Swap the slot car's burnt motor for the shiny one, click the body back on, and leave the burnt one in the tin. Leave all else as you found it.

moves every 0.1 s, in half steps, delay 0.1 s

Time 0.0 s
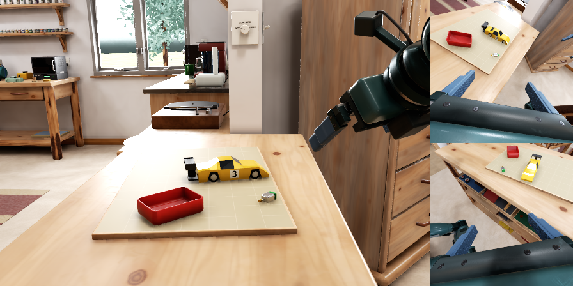C514 R609542495440566455431486571110e704548527 L547533386481561577593487533110e591555306

hold
R500494500 L500494500
R500482500e500482500 L500482500e500482500
R500470500e502468499 L500470500e502470499
R500470500e502466499 L500470500e502468499
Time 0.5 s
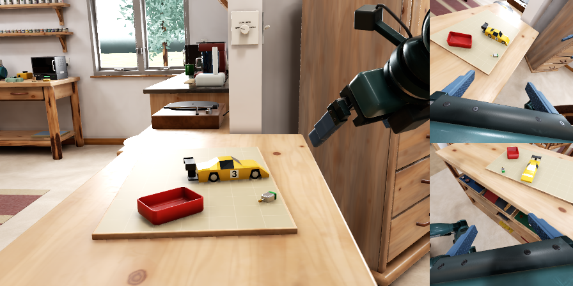C514 R609540495440566455431486571110e704547527 L547530386481561577593487533110e591553306

R500484500e502482499 L500484500e500482500
hold
hold
hold
B504499500
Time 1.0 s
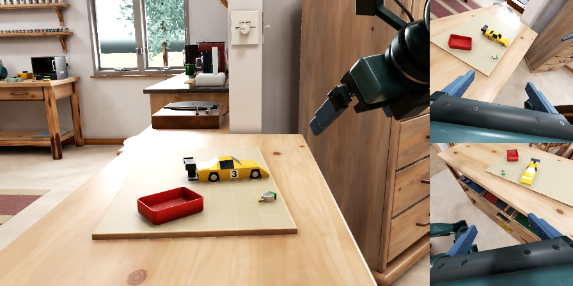C514 R609537495440566455431486571110e704542527 L547527386481561577593487533110e591549306

B514496501
B527493502
B539490504
B549487505
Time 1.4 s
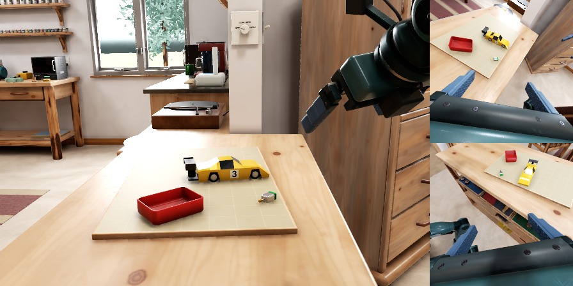C514 R605536498440566455431486571110e700542531 L543527389481561577593487533110e588549310

B557485505
B562483505
B563483505
B562483505
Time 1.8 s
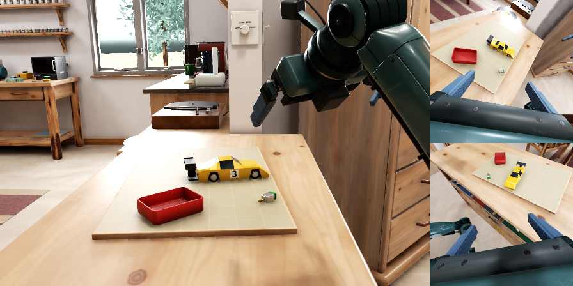C514 R583537515441566454430486570110e675542552 L523527405480561577593487535110e567549328

B558485505
B552486505
B543489504
B531492503
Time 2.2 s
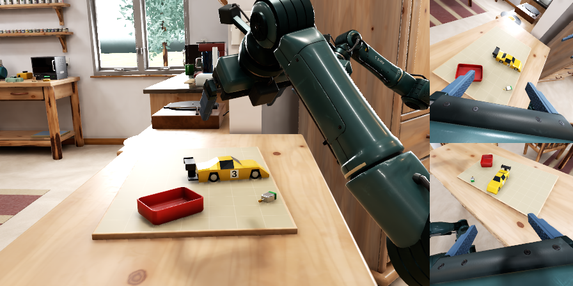C514 R565537529442566453429486569110e659542564 L506527418479561576592487536110e554549340

B518495501
hold
hold
hold
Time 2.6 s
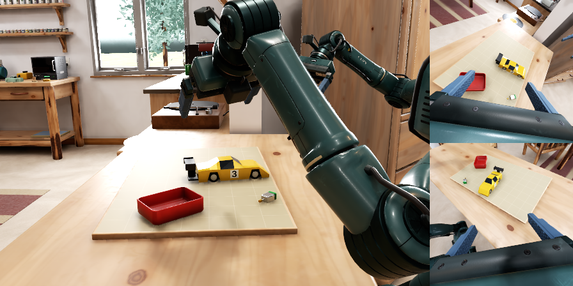C514 R558537535442566453429486569110e652542570 L499527424478561576592487537110e547549346

hold
hold
hold
R488502490500504500470 L491506510497494497462
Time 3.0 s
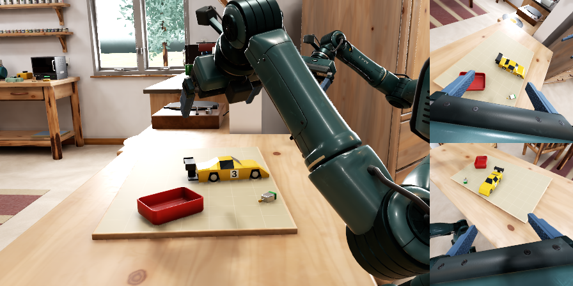C514 R558536535442566453429486569110e652542570 L500527423478561576592487537110e547549345

R473508474499508498500 L481516522492486490500
R451514454497512497500 L463528539487476483500
R435518439497516497500 L453538552483466478500
R423520431497520497500 L450542559482458475500
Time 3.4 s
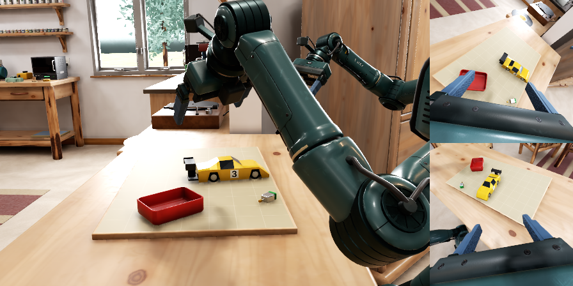C514 R551539528440567456434488574084e646544570 L494531429475568569585482549110e543547349

R419520426497524497500 L450542561479456472500
R417516422497524497500 L455534562479456472500
R416514423497524497500 L463524561479454472500
R418510424497524497500 L471516560477454472500
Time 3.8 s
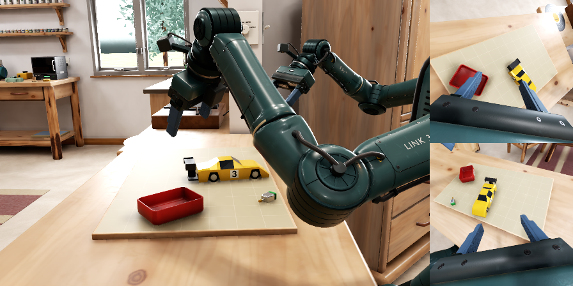C514 R534542512435568465446492584080e627546564 L484539442472583549561476575077e534543366

R417510422497524497500 L476514560476454470500e472444592
R417514422497524497500 L482518560478456470500e480436584
R420520423495526498500 L488522558479456472500e487434586
R423528424495526498500 L495530560479456472500e495444596
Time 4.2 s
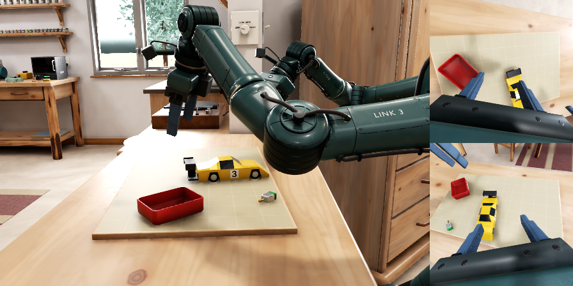C514 R516545496432569475461495592080e606545553 L480543454479594526528481594072e527532386

R423534426497524497500 L500536562477454472500
R428540429497522497500 L504544563479458474500
R436546437497520497500 L507548557483464477500
R452552452497516499500 L505550541488474485500
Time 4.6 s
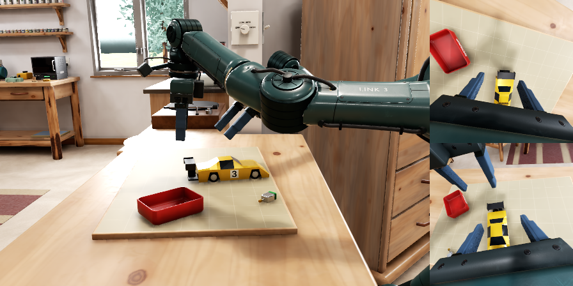C514 R501553480431570484477499597080e592545536 L480551467494600506495494600072e528523408

R469552469499512498500 L503550526493484492500
R486544486 L502542510496492495500
R494530496 L501528504
R500518500 L499512503
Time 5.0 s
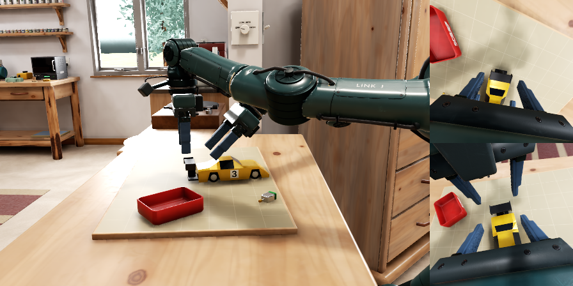C514 R495562474431571489484500599080e587547527 L480560472500600500483500599072e532522420

L498504501
hold
hold
hold
R496508501 L504508500
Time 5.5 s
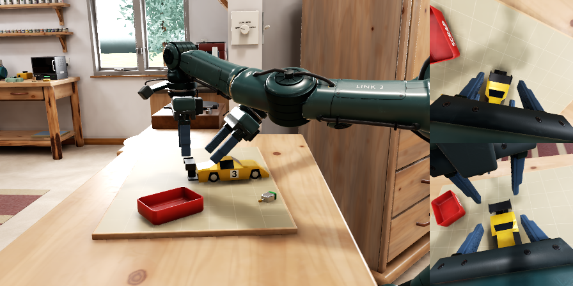C514 R495564474430571489484500599080e588549527 L480561472500600500484500599072e532523421

R492516501 L509516501
R489528500499500503500 L511528502
R491534499 L511534502
R494536502 L507536502
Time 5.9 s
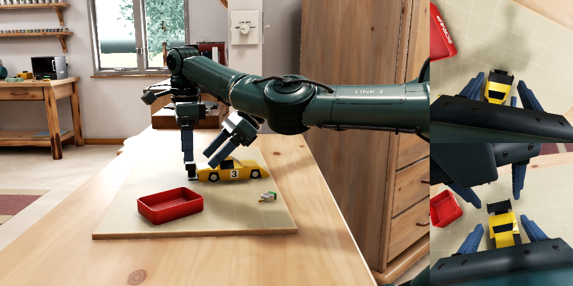C514 R493568474430570488484500599080e588550526 L482565472500600500484500599072e531526419

R496530501 L503530501
R500522500 L500522500
R500514500 L500514500
R500506500
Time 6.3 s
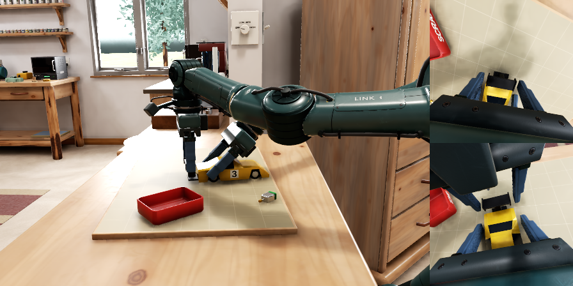C514 R493573474430570488484500599080e589553526 L483571472500600500484500599072e531530417

hold
L500500500
R500500500500500500460 L500500500499500498460
R500500500500500500460 L500500500499500498460
R500500500500500500460 L500500500500500500460
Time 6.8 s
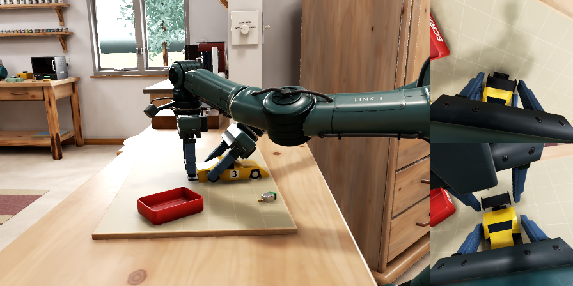C514 R493574474430570488484500599072e589554526 L483572472501600500484501599067e531530418

R500500500500500500460 L500500500501500502460
R500500500500500500490 L500500500500500500490
R500500500499500498490 L500502500500500500490
R500496500499500498490 L500500500500500500490
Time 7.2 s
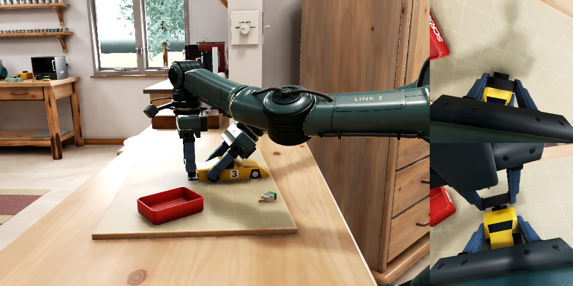C514 R493574474429570488484500599064e589554526 L483572472501600500484500599056e531530417

R500492500500500500500
R500486500
R500482500
R500482500
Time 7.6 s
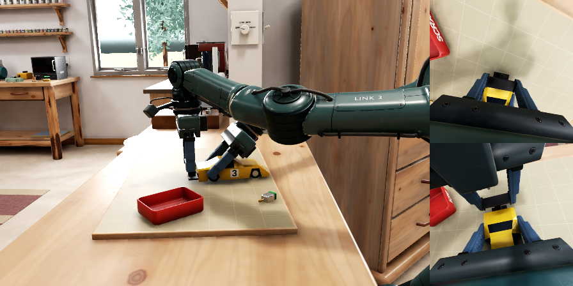C514 R493573474430570488484500599064e589553526 L483571472501600500484500599056e531530418

R500482500
R500480500
R500476500
R502476506
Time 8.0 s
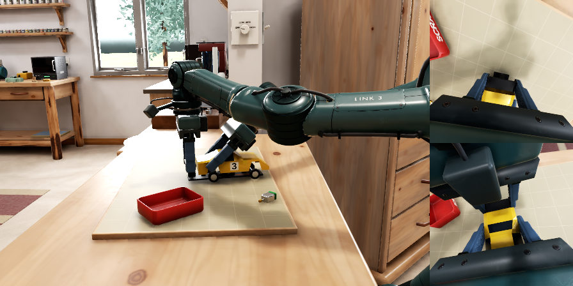C514 R493569474430570488484500599064e588551526 L483572472501600500484500599056e531530417

R508480516
R518484538
R529482560
R538482580
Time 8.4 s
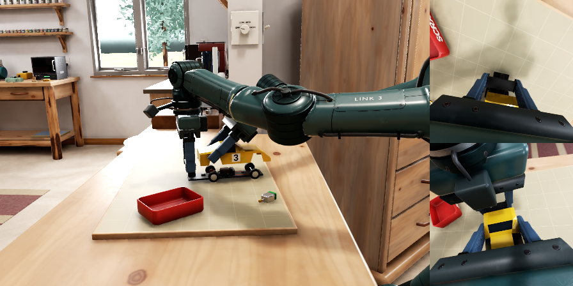C514 R495564480430570488484500599064e591549533 L483572472501600500484500599056e531530417

R545488592
R548494600
R549496601
R549496601
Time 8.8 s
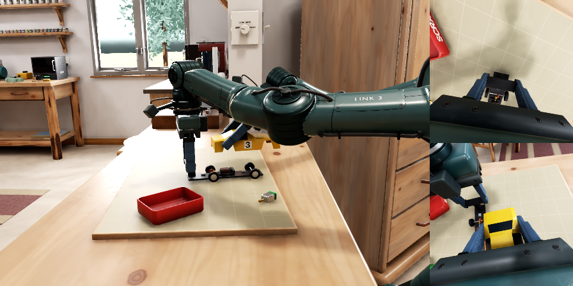C514 R505561499429570488483500599064e603550548 L483572472501600500484500599056e531530417

R548496600
R541496587
R530498563
R518500536
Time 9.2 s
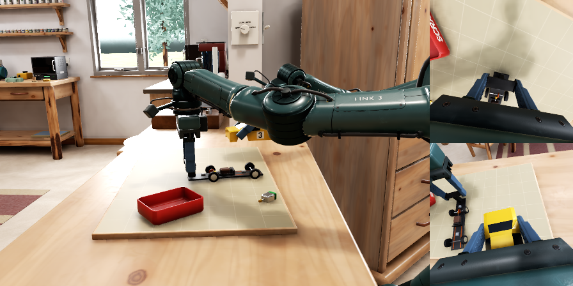C514 R513560517429570488483500599064e614550556 L483572472501600500484500599056e531530417

R508500516
hold
hold
hold
L500500500500500500516
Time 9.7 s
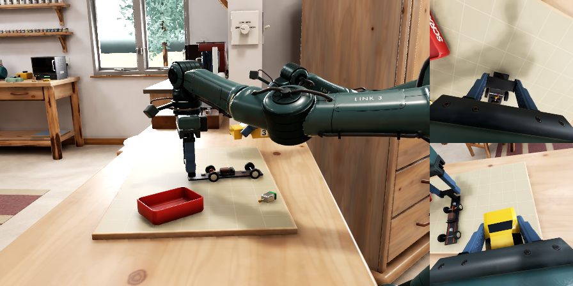C514 R516560522430570488483500599064e618550558 L483572472501600500484500599056e531530417

hold
hold
hold
hold
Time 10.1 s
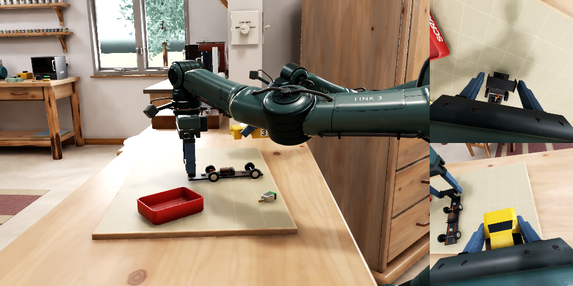C514 R516560522430570488483500599064e618550558 L483572472501600500484500599072e531530417

hold
L500494500
L500484500
L509472501498500507500
L522462502497500516500
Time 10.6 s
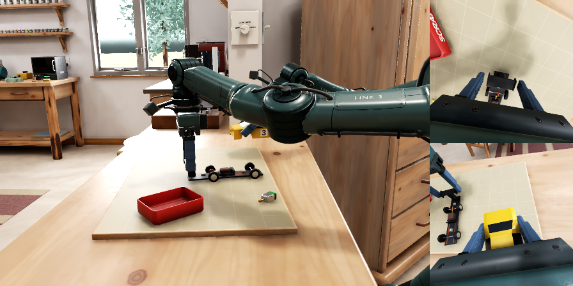C514 R516560522430570488483500599064e618550558 L483569472501600500484501599072e531529418

L536464506496500529500
L552476508492500541500e490514455
L564490510492500548462e489498459
L566504512492500548500e492482467
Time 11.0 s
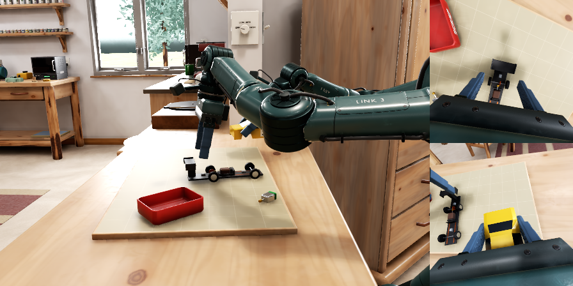C514 R516560522430570488483500599064e618550558 L493563474471596495484501599069e529531408

L561514509493500543500e496476482
L543518507494500530500e499480496
L523516504497500516500e500490500
Re497506497 L507510502e501496502
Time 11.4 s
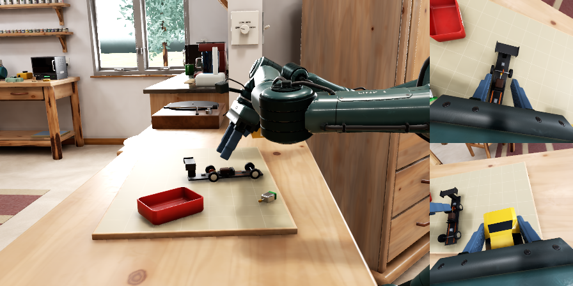C514 R516560522430570488483500599064e618550558 L502566476450586491483500599038e528527406

hold
L500502500
hold
hold
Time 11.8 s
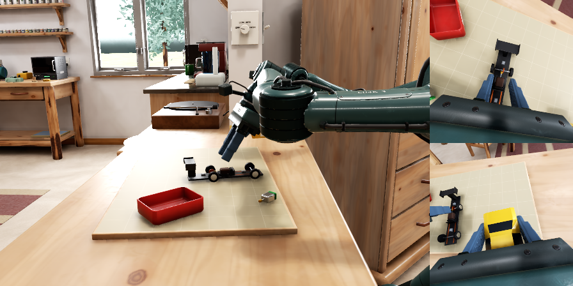C514 R516560522430570488483500599064e617551558 L503567476450586491483500599034e528527406

L500506500
L500514500
L498522501
L498526501
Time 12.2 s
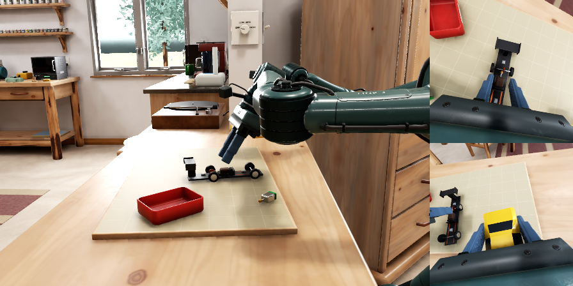C514 R516560522430570488483500599064e618551558 L503569476450586491483500599034e528528406

L500526500
L500522500500502500500
L500516500
L500510500500500500466
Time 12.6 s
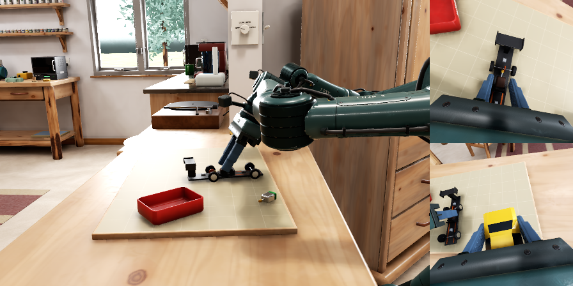C514 R516560522430570488483500599064e618551558 L503573476450586491484501599034e528530406

hold
hold
hold
hold
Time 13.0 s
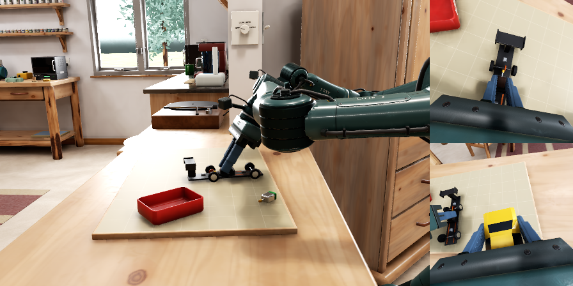C514 R516560522430570488483500599064e618551558 L503574476450586491484500599019e528531406

hold
L500498500
L500490500
L499478498
L498460494
L493448488
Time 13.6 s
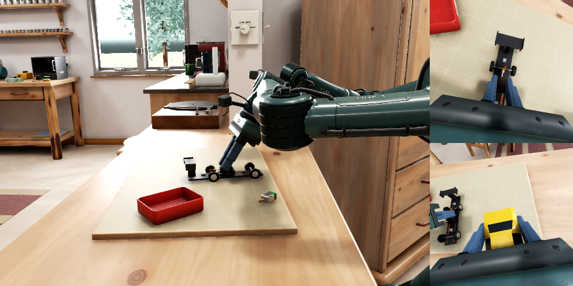C514 R516560522430570488483500599064e618551558 L503571476450586491484501599019e528529405

L482448468500502500500
L471456445498504501500
L457466420500506500500
L449478404500508500500
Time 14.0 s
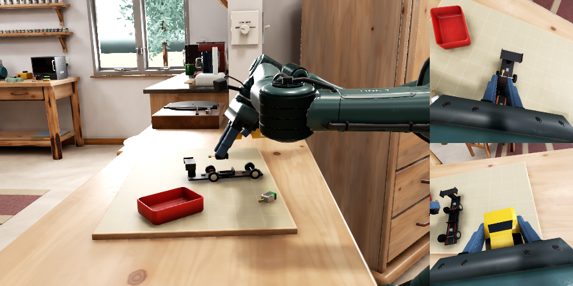C514 R516560522430570488483500599064e618551558 L499562469449586492485501599019e527525399

L444488397500508500500
L444494397500506500500
L444504397498506501500
L445512399498506501500
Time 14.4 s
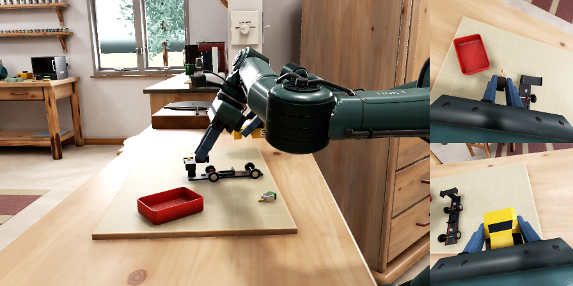C514 R516560522430570488483500599064e618551558 L488559448449586495491500600019e528524378

L452522411500506500500
L462526427500506500500
L476524453
L487518477
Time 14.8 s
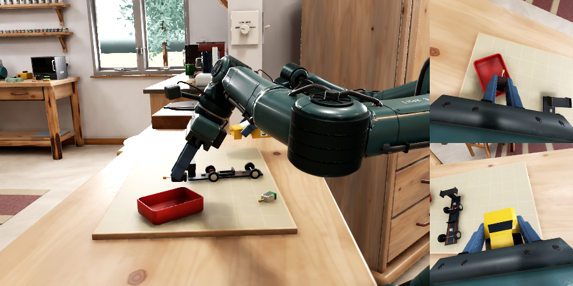C514 R516560522430570488483500599064e618551558 L478563429449586497495501600019e533526362

L495510493
hold
hold
hold
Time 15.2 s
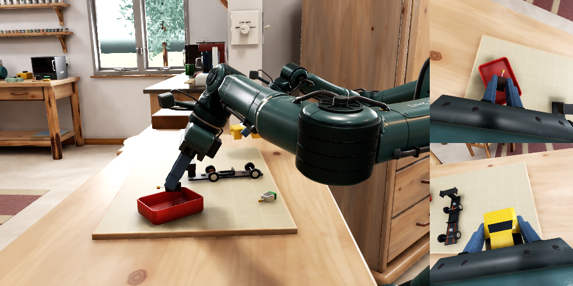C514 R516560522430570488483500599064e618551558 L476565426449586497496501600019e534527359

L500508500
L500520500
L502532499
L502538499502502499500e504506492
L502536499
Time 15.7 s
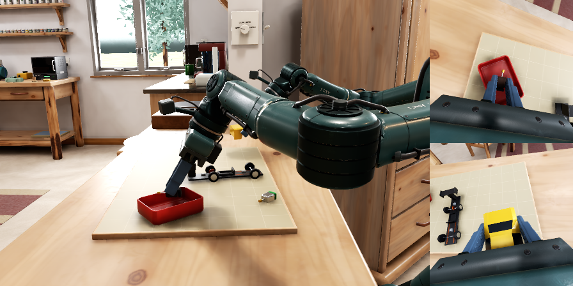C514 R516560522430570488483500599064e618551558 L477569426449586497496501600019e534529359

L500526500
L500516500
L500510500500498500510
hold
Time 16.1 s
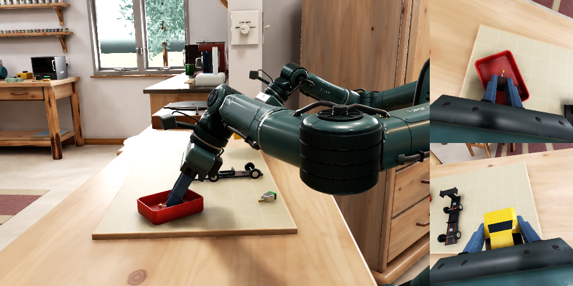C514 R516560522430570488483500599064e617551558 L477575426449586498497500600019e534530358

hold
hold
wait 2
L500490500
L500478500
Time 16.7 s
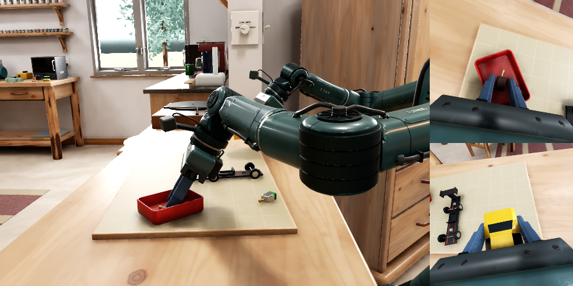C514 R516560522430570488483500599064e617551558 L477575426449586498496500600029e534530359

L500460500
L500448500
L512444504499496498500
L528446507499488498500
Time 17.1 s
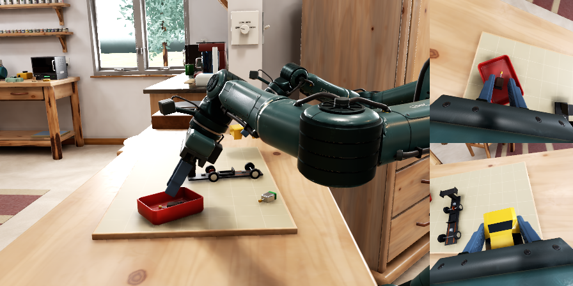C514 R516560522430570488483500599064e617551558 L477566426449586497496500600029e534528359

L556456513499476498500
L579470517500464496505
L598482523500456496500e486476542
L607490524500450496500e484462549
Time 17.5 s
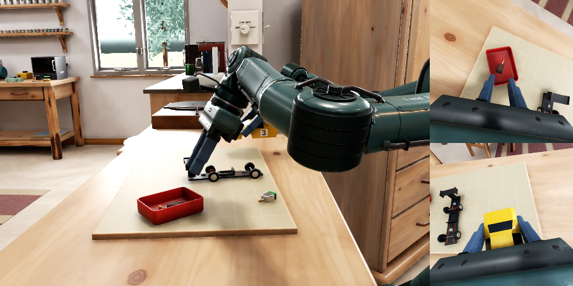C514 R516560522430570488483500599064e617551558 L493558430453587486472500596034e531523365

R500500500 L612500524500450496500e486452554
L612510526502450493500e489446557
L603522523502454493500e494448558
L589528520500458496500e497452555
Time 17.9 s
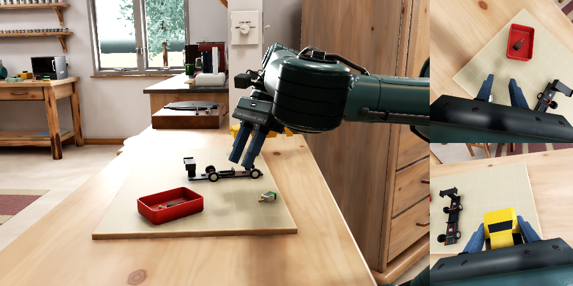C514 R516560522430570488483500599064e618551558 L515559435463589472441501581034e529512376

L561538514501472497500e499466539
L535542508501484497500e500480523
L516538503501492497500e500490513
L505526502e500494506
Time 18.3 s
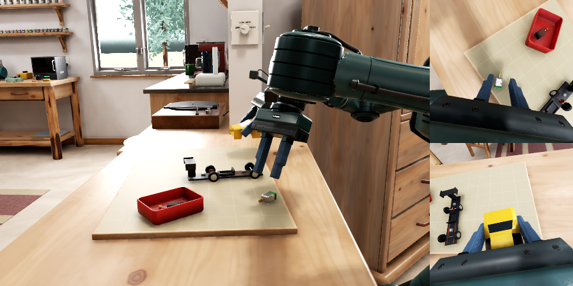C514 R516560522430570488483500599064e618550558 L524566437468589467430501571034e529508381

L500512500e501496504
L500504500
hold
L500500500
hold
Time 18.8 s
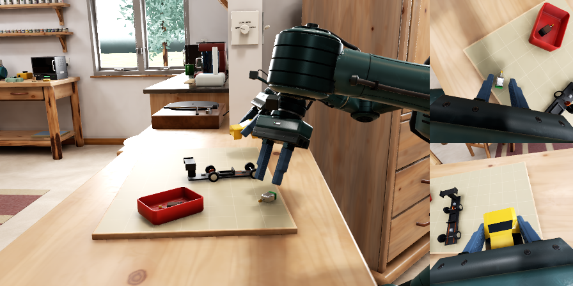C514 R516560522430570488483500599064e618551558 L524568438469589468430501571034e529507382

L500506500
L500514500e501494504
L500522500e502488506
L501526502501498502500e500492506
L501526502
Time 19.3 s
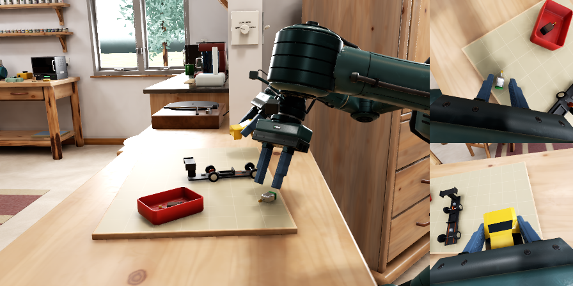C514 R516560522430570488483500599064e617551558 L524572437469589467430501571034e529506384

L500524500
L500516500
L500510500500500500466
L500504500
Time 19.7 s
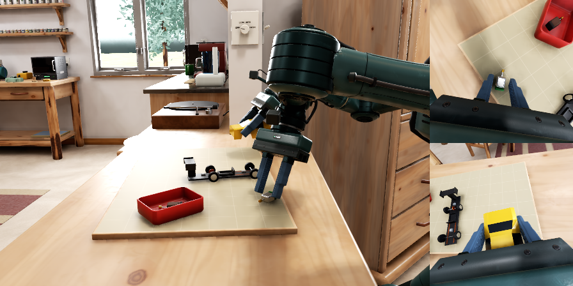C514 R516560522430570488483500599064e617551558 L524576438468589467429500570034e529507384

L500502500
hold
L500500500
L500490500
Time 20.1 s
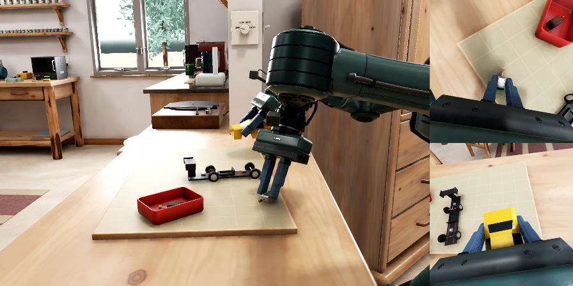C514 R516560522430570488483500599064e617551558 L524576438468589467429500570019e529507384

L501480502
L495464510500504500500
L487454522500510500500
L473454547500522500500
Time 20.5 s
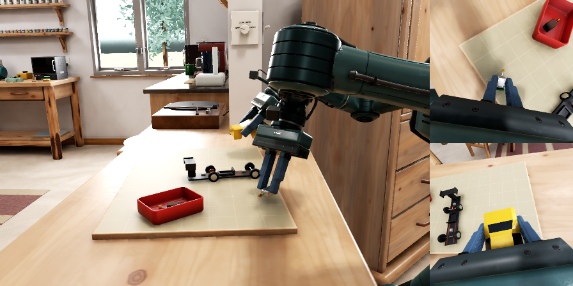C514 R516560522430570488483500599064e617551558 L524571439468589468430500572019e529504385

L458464571500534500500
L448478590500542500500
L443488598500548500500
L444500602501550502500
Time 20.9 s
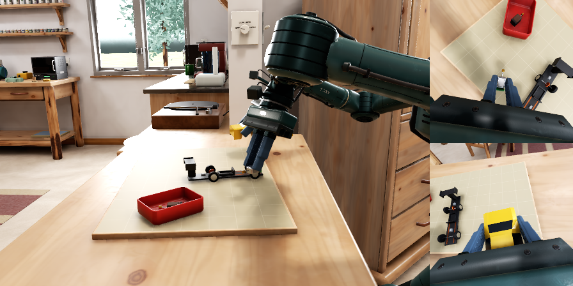C514 R516560522430570488484500599064e617551558 L516565452462589475447501585019e530503392

L445508599503546501500e503508554
L456518583503538501500
L467524559501528502500
L482524532501518502500
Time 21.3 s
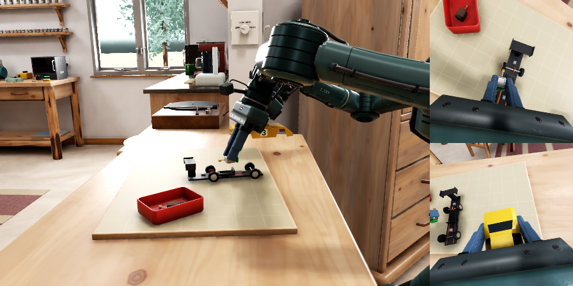C514 R516560522430570488484500599064e617551558 L505566472457589488476501597019e530505404

L492518514
hold
hold
hold
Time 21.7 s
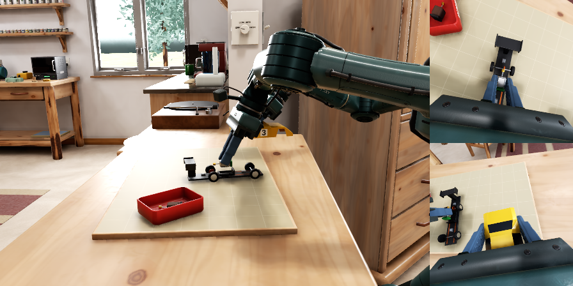C514 R516560522430570488483500599064e617551558 L503570476455589492484501599019e530507406

hold
hold
L501500497
hold
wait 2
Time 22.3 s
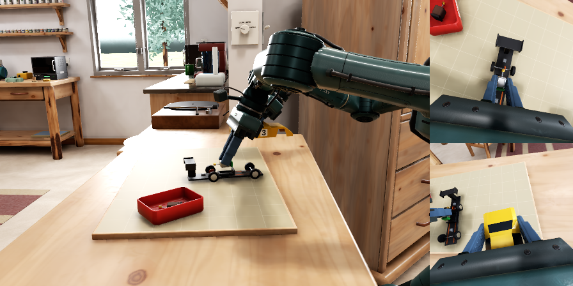C514 R516560522430570488483500599064e617551558 L503570476455589492484501599019e530507406

hold
L500504500
L499506503
L499510503
L500510500
L500512500
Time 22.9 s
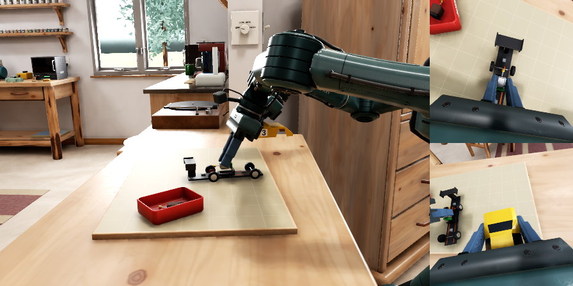C514 R516560522430570488483500599064e617551558 L503571476455589492484501599019e530508406

L500510500502500499500
L500512500
L499510498
L500510500
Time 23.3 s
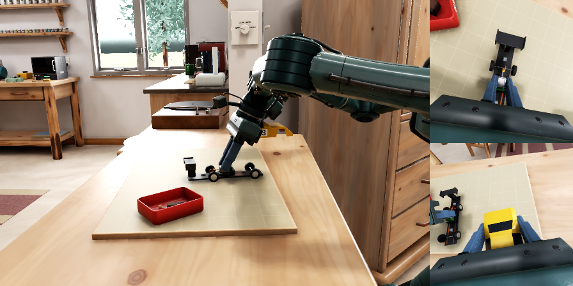C514 R516560522430570488483500599064e617551558 L503574476456589493484500599019e529509406

L500508500
hold
hold
L500502500500500500511
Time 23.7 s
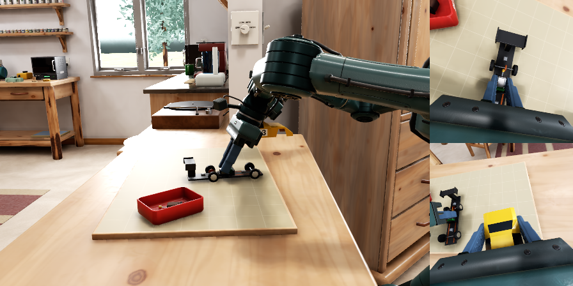C514 R516560522430570488483500599064e617551558 L503575476455589493484500599019e529510406

hold
hold
hold
R501500491 L500494500
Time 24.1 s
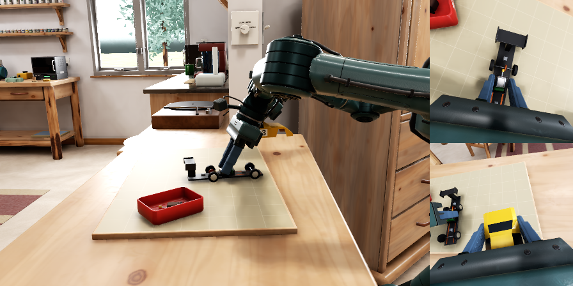C514 R516560522430570488483500599064e617551558 L503575476455589493484500599030e529510406

R501500474 L500484500
R499502447 L498468501
R495504419 L497452499499500498500
R486504401 L484442497500500489500
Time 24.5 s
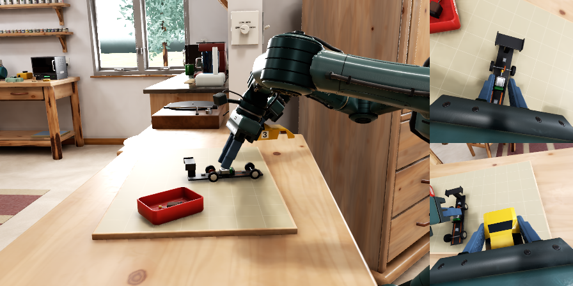C514 R516561514430570488484500599064e615551557 L502570476456589493484500599030e530508406

R473504393 L466440494502500478500
R459504402 L447452490504500466540
R450504418 L436468490506500459540
R445504433 L434480490505500457540
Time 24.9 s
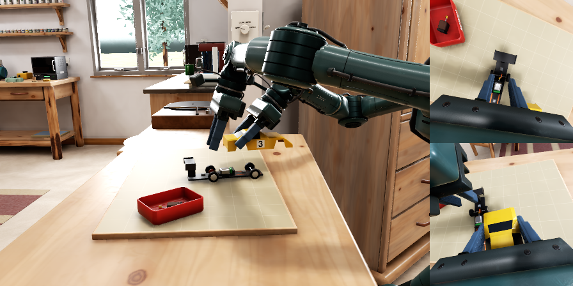C514 R508562491430570488484500599064e600552543 L492559474477597495484501599040e530506406

R439506435 L441496492506500464532
R435508435 L450510493506500470500
R445514444 L470520494504500482500
R462520456501502502500 L489520498
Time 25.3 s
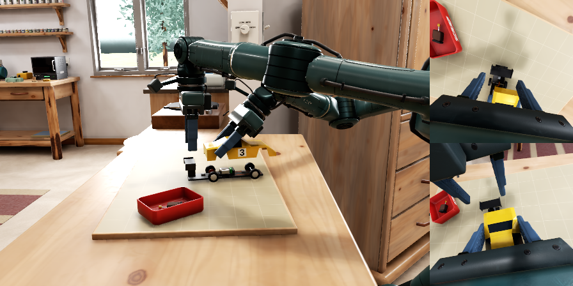C514 R496563479430571488484500599064e591550533 L483559473499600499484501599072e531510414

R480520475 L496512500500498500500
R491516488 L497504499
R497510497 L498500501500500500500
hold
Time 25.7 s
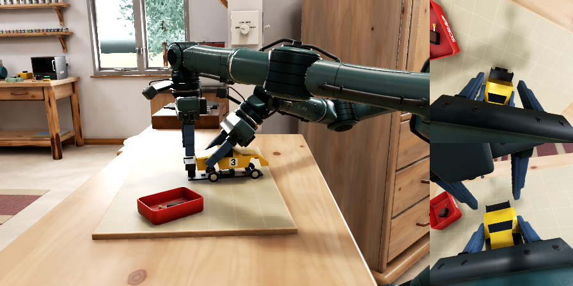C514 R492567475429570489485500599064e588551526 L482561472500600499484501599072e532512416

L500500500
hold
hold
R503504501
R504508500499498498500
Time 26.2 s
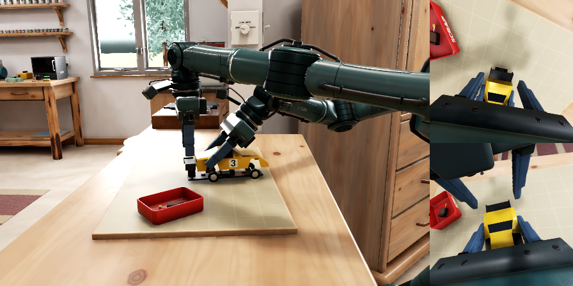C514 R492567474429570489484500599064e588551526 L482561472500600499484501599072e532512416

R504518500
R502524499
R500526500
R500522500
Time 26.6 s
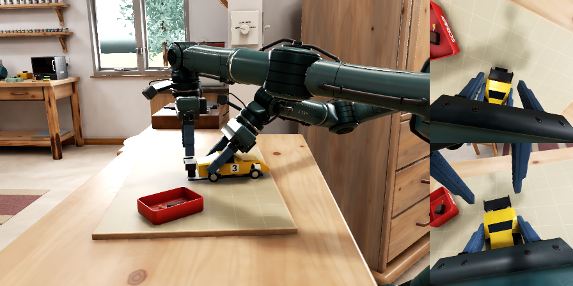C514 R493571474430570488484500599064e589552526 L482561472500600499484501599072e532512416

R502520499
R502520499
R500520500
R500528500
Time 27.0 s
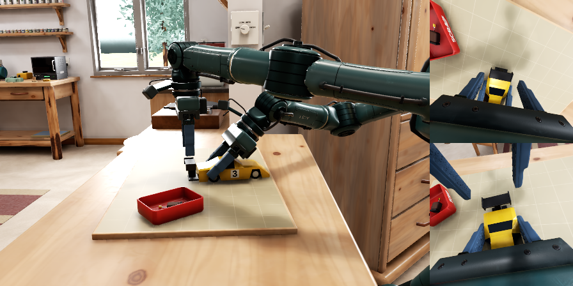C514 R493574474429570488484500599064e589554526 L483561472500600499484501599072e532512416

R500536500
R501540502
hold
R501540502
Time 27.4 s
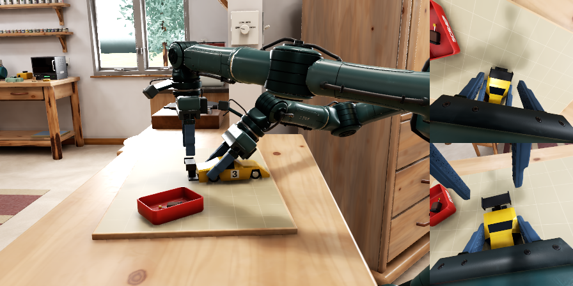C514 R493574474429569488483500599064e590555526 L483561472500600499484501599072e532512416

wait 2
R501536502 L498512501
R501532502 L498524501
R501526502500500496500 L496532501499498498500
R501520502 L496534501
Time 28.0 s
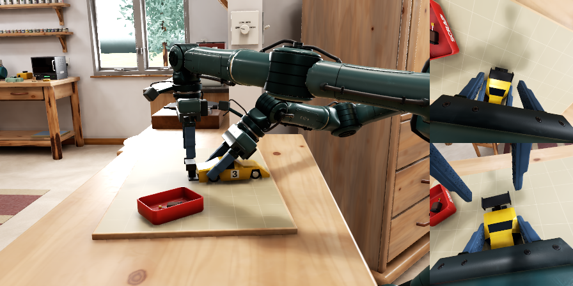C514 R493574474429569488483500599064e590555526 L483564472500600499484501599072e531514416

R500512500501500497500 L498534501
R500506500 L500530500
R500502500499500498500 L500520500
R500500500 L500514500
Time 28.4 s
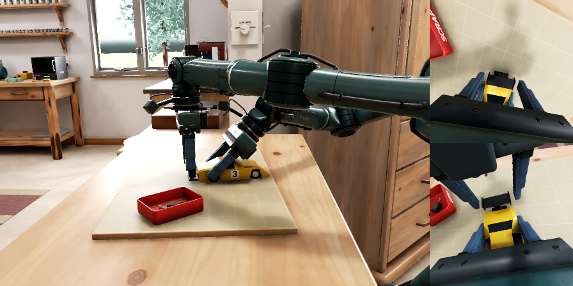C514 R493574474429569488483500599064e590555526 L483570472501600499483501599072e531517416

L498508501
R500498500
hold
L500500500500500500460
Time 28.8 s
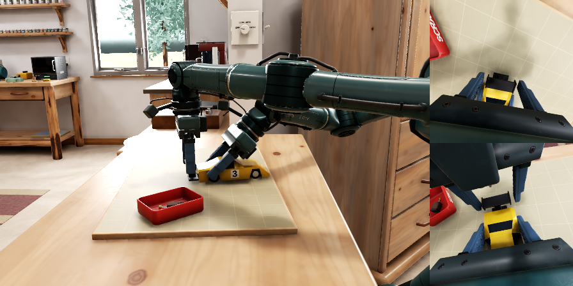C514 R493574474429569488483501599064e590554526 L482572472501600499483501599072e531517416

L502500499500500500460
L502500499500500500460
L500500500500500500460
R502500499 L500500500500500500490
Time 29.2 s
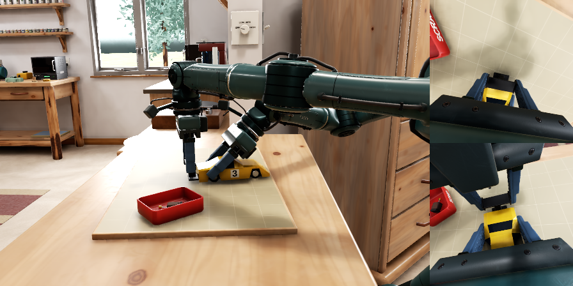C514 R493574474429569488483501599064e590554526 L483572472501600499483501599056e531517416

L500502500500500500490
L500500500502500499490
R500498500 L498500501
R500496500
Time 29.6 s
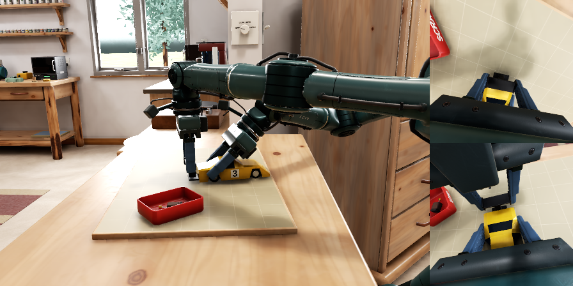C514 R493574474429570488483501599064e590554526 L483572472501600499483501599056e531517415

R500494500 L500500500500500500500
R502494499
L500502500
R500494500
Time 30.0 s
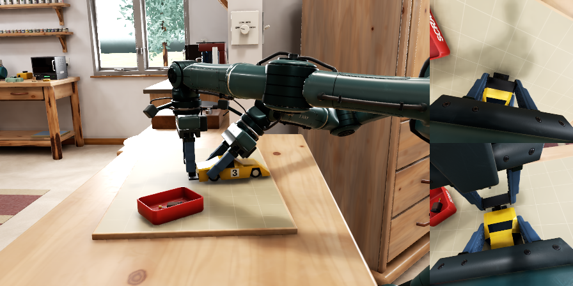C514 R493573474429570488483500599064e589554526 L483571472501600499483501599056e531517416

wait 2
R500500500
R500504500499498503518 L498504501500500500519
hold
R503506501500500500500 L500502500
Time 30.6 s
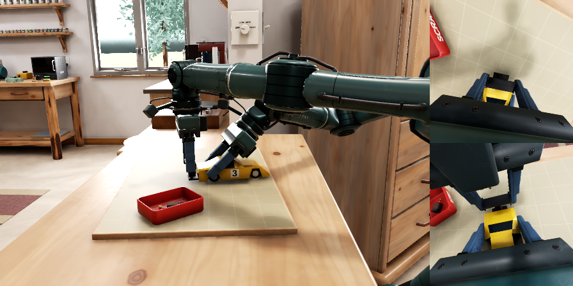C514 R493573474429569487483501598075e590554526 L482572472501600499483501598067e531518416

hold
R500500500 L500498500
R500490500 L500488500
R500476500 L500476500
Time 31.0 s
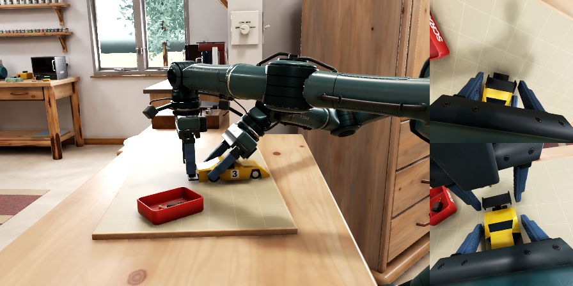C514 R493573474429569487483501599082e590554526 L482572472501600499483501599075e531517416

R503456501 L499458496499500503500
R509442501501500497500 L496446491500500504500
R527436505502500493500 L486442473499500513500
R547436506501500491500 L472450453496500523500
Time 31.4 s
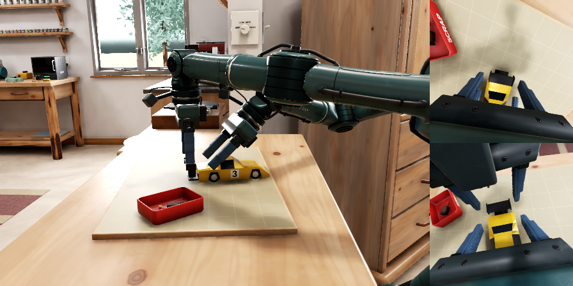C514 R494565475429570487483500599082e588550527 L482564472500600499483501599075e531513415

R568440511501500487500 L460458432495500532500
R580444513503500484500 L453464419494500536500
R583446512504500482500 L450466416493500539500
R579452511504500483500 L454470423492500537500
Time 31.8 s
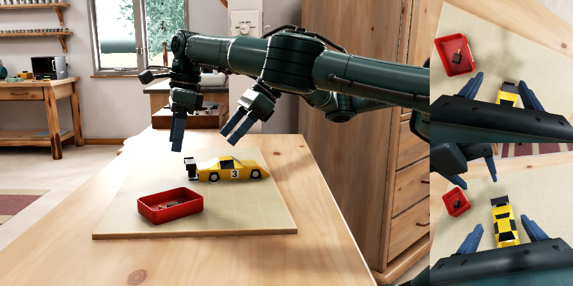C514 R509551477437576488483501598082e589543534 L473553456475597495483500598075e529506395

R559464510503500486500 L465478441495500527500
R539476507501500491500 L476486460496500518500
R520490503 L487492481499500509500
hold
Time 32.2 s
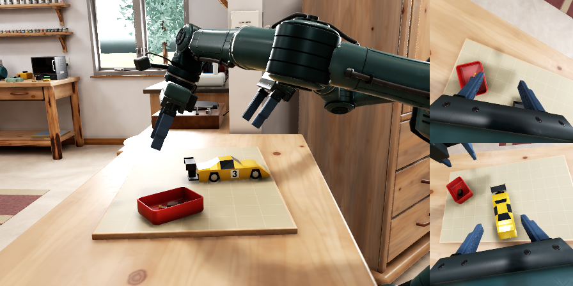C514 R520544478443581490483500598082e590539536 L467549446458591492483501599075e529504386

hold
hold
hold
hold
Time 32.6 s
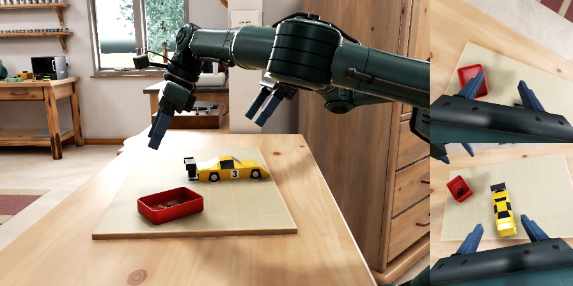C514 R521544479443582490483500598082e590539536 L466549445457590492483500599075e529504386

hold
hold
hold
hold
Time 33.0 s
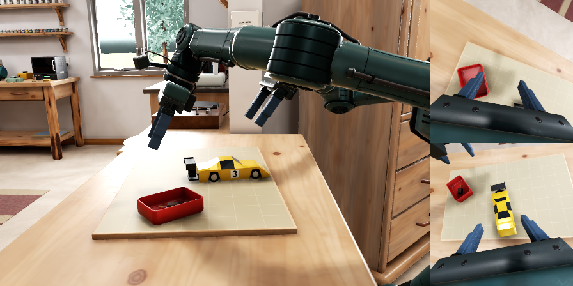C514 R521544478443582490483500598082e590539536 L466549445457590492483500599075e529504386

done
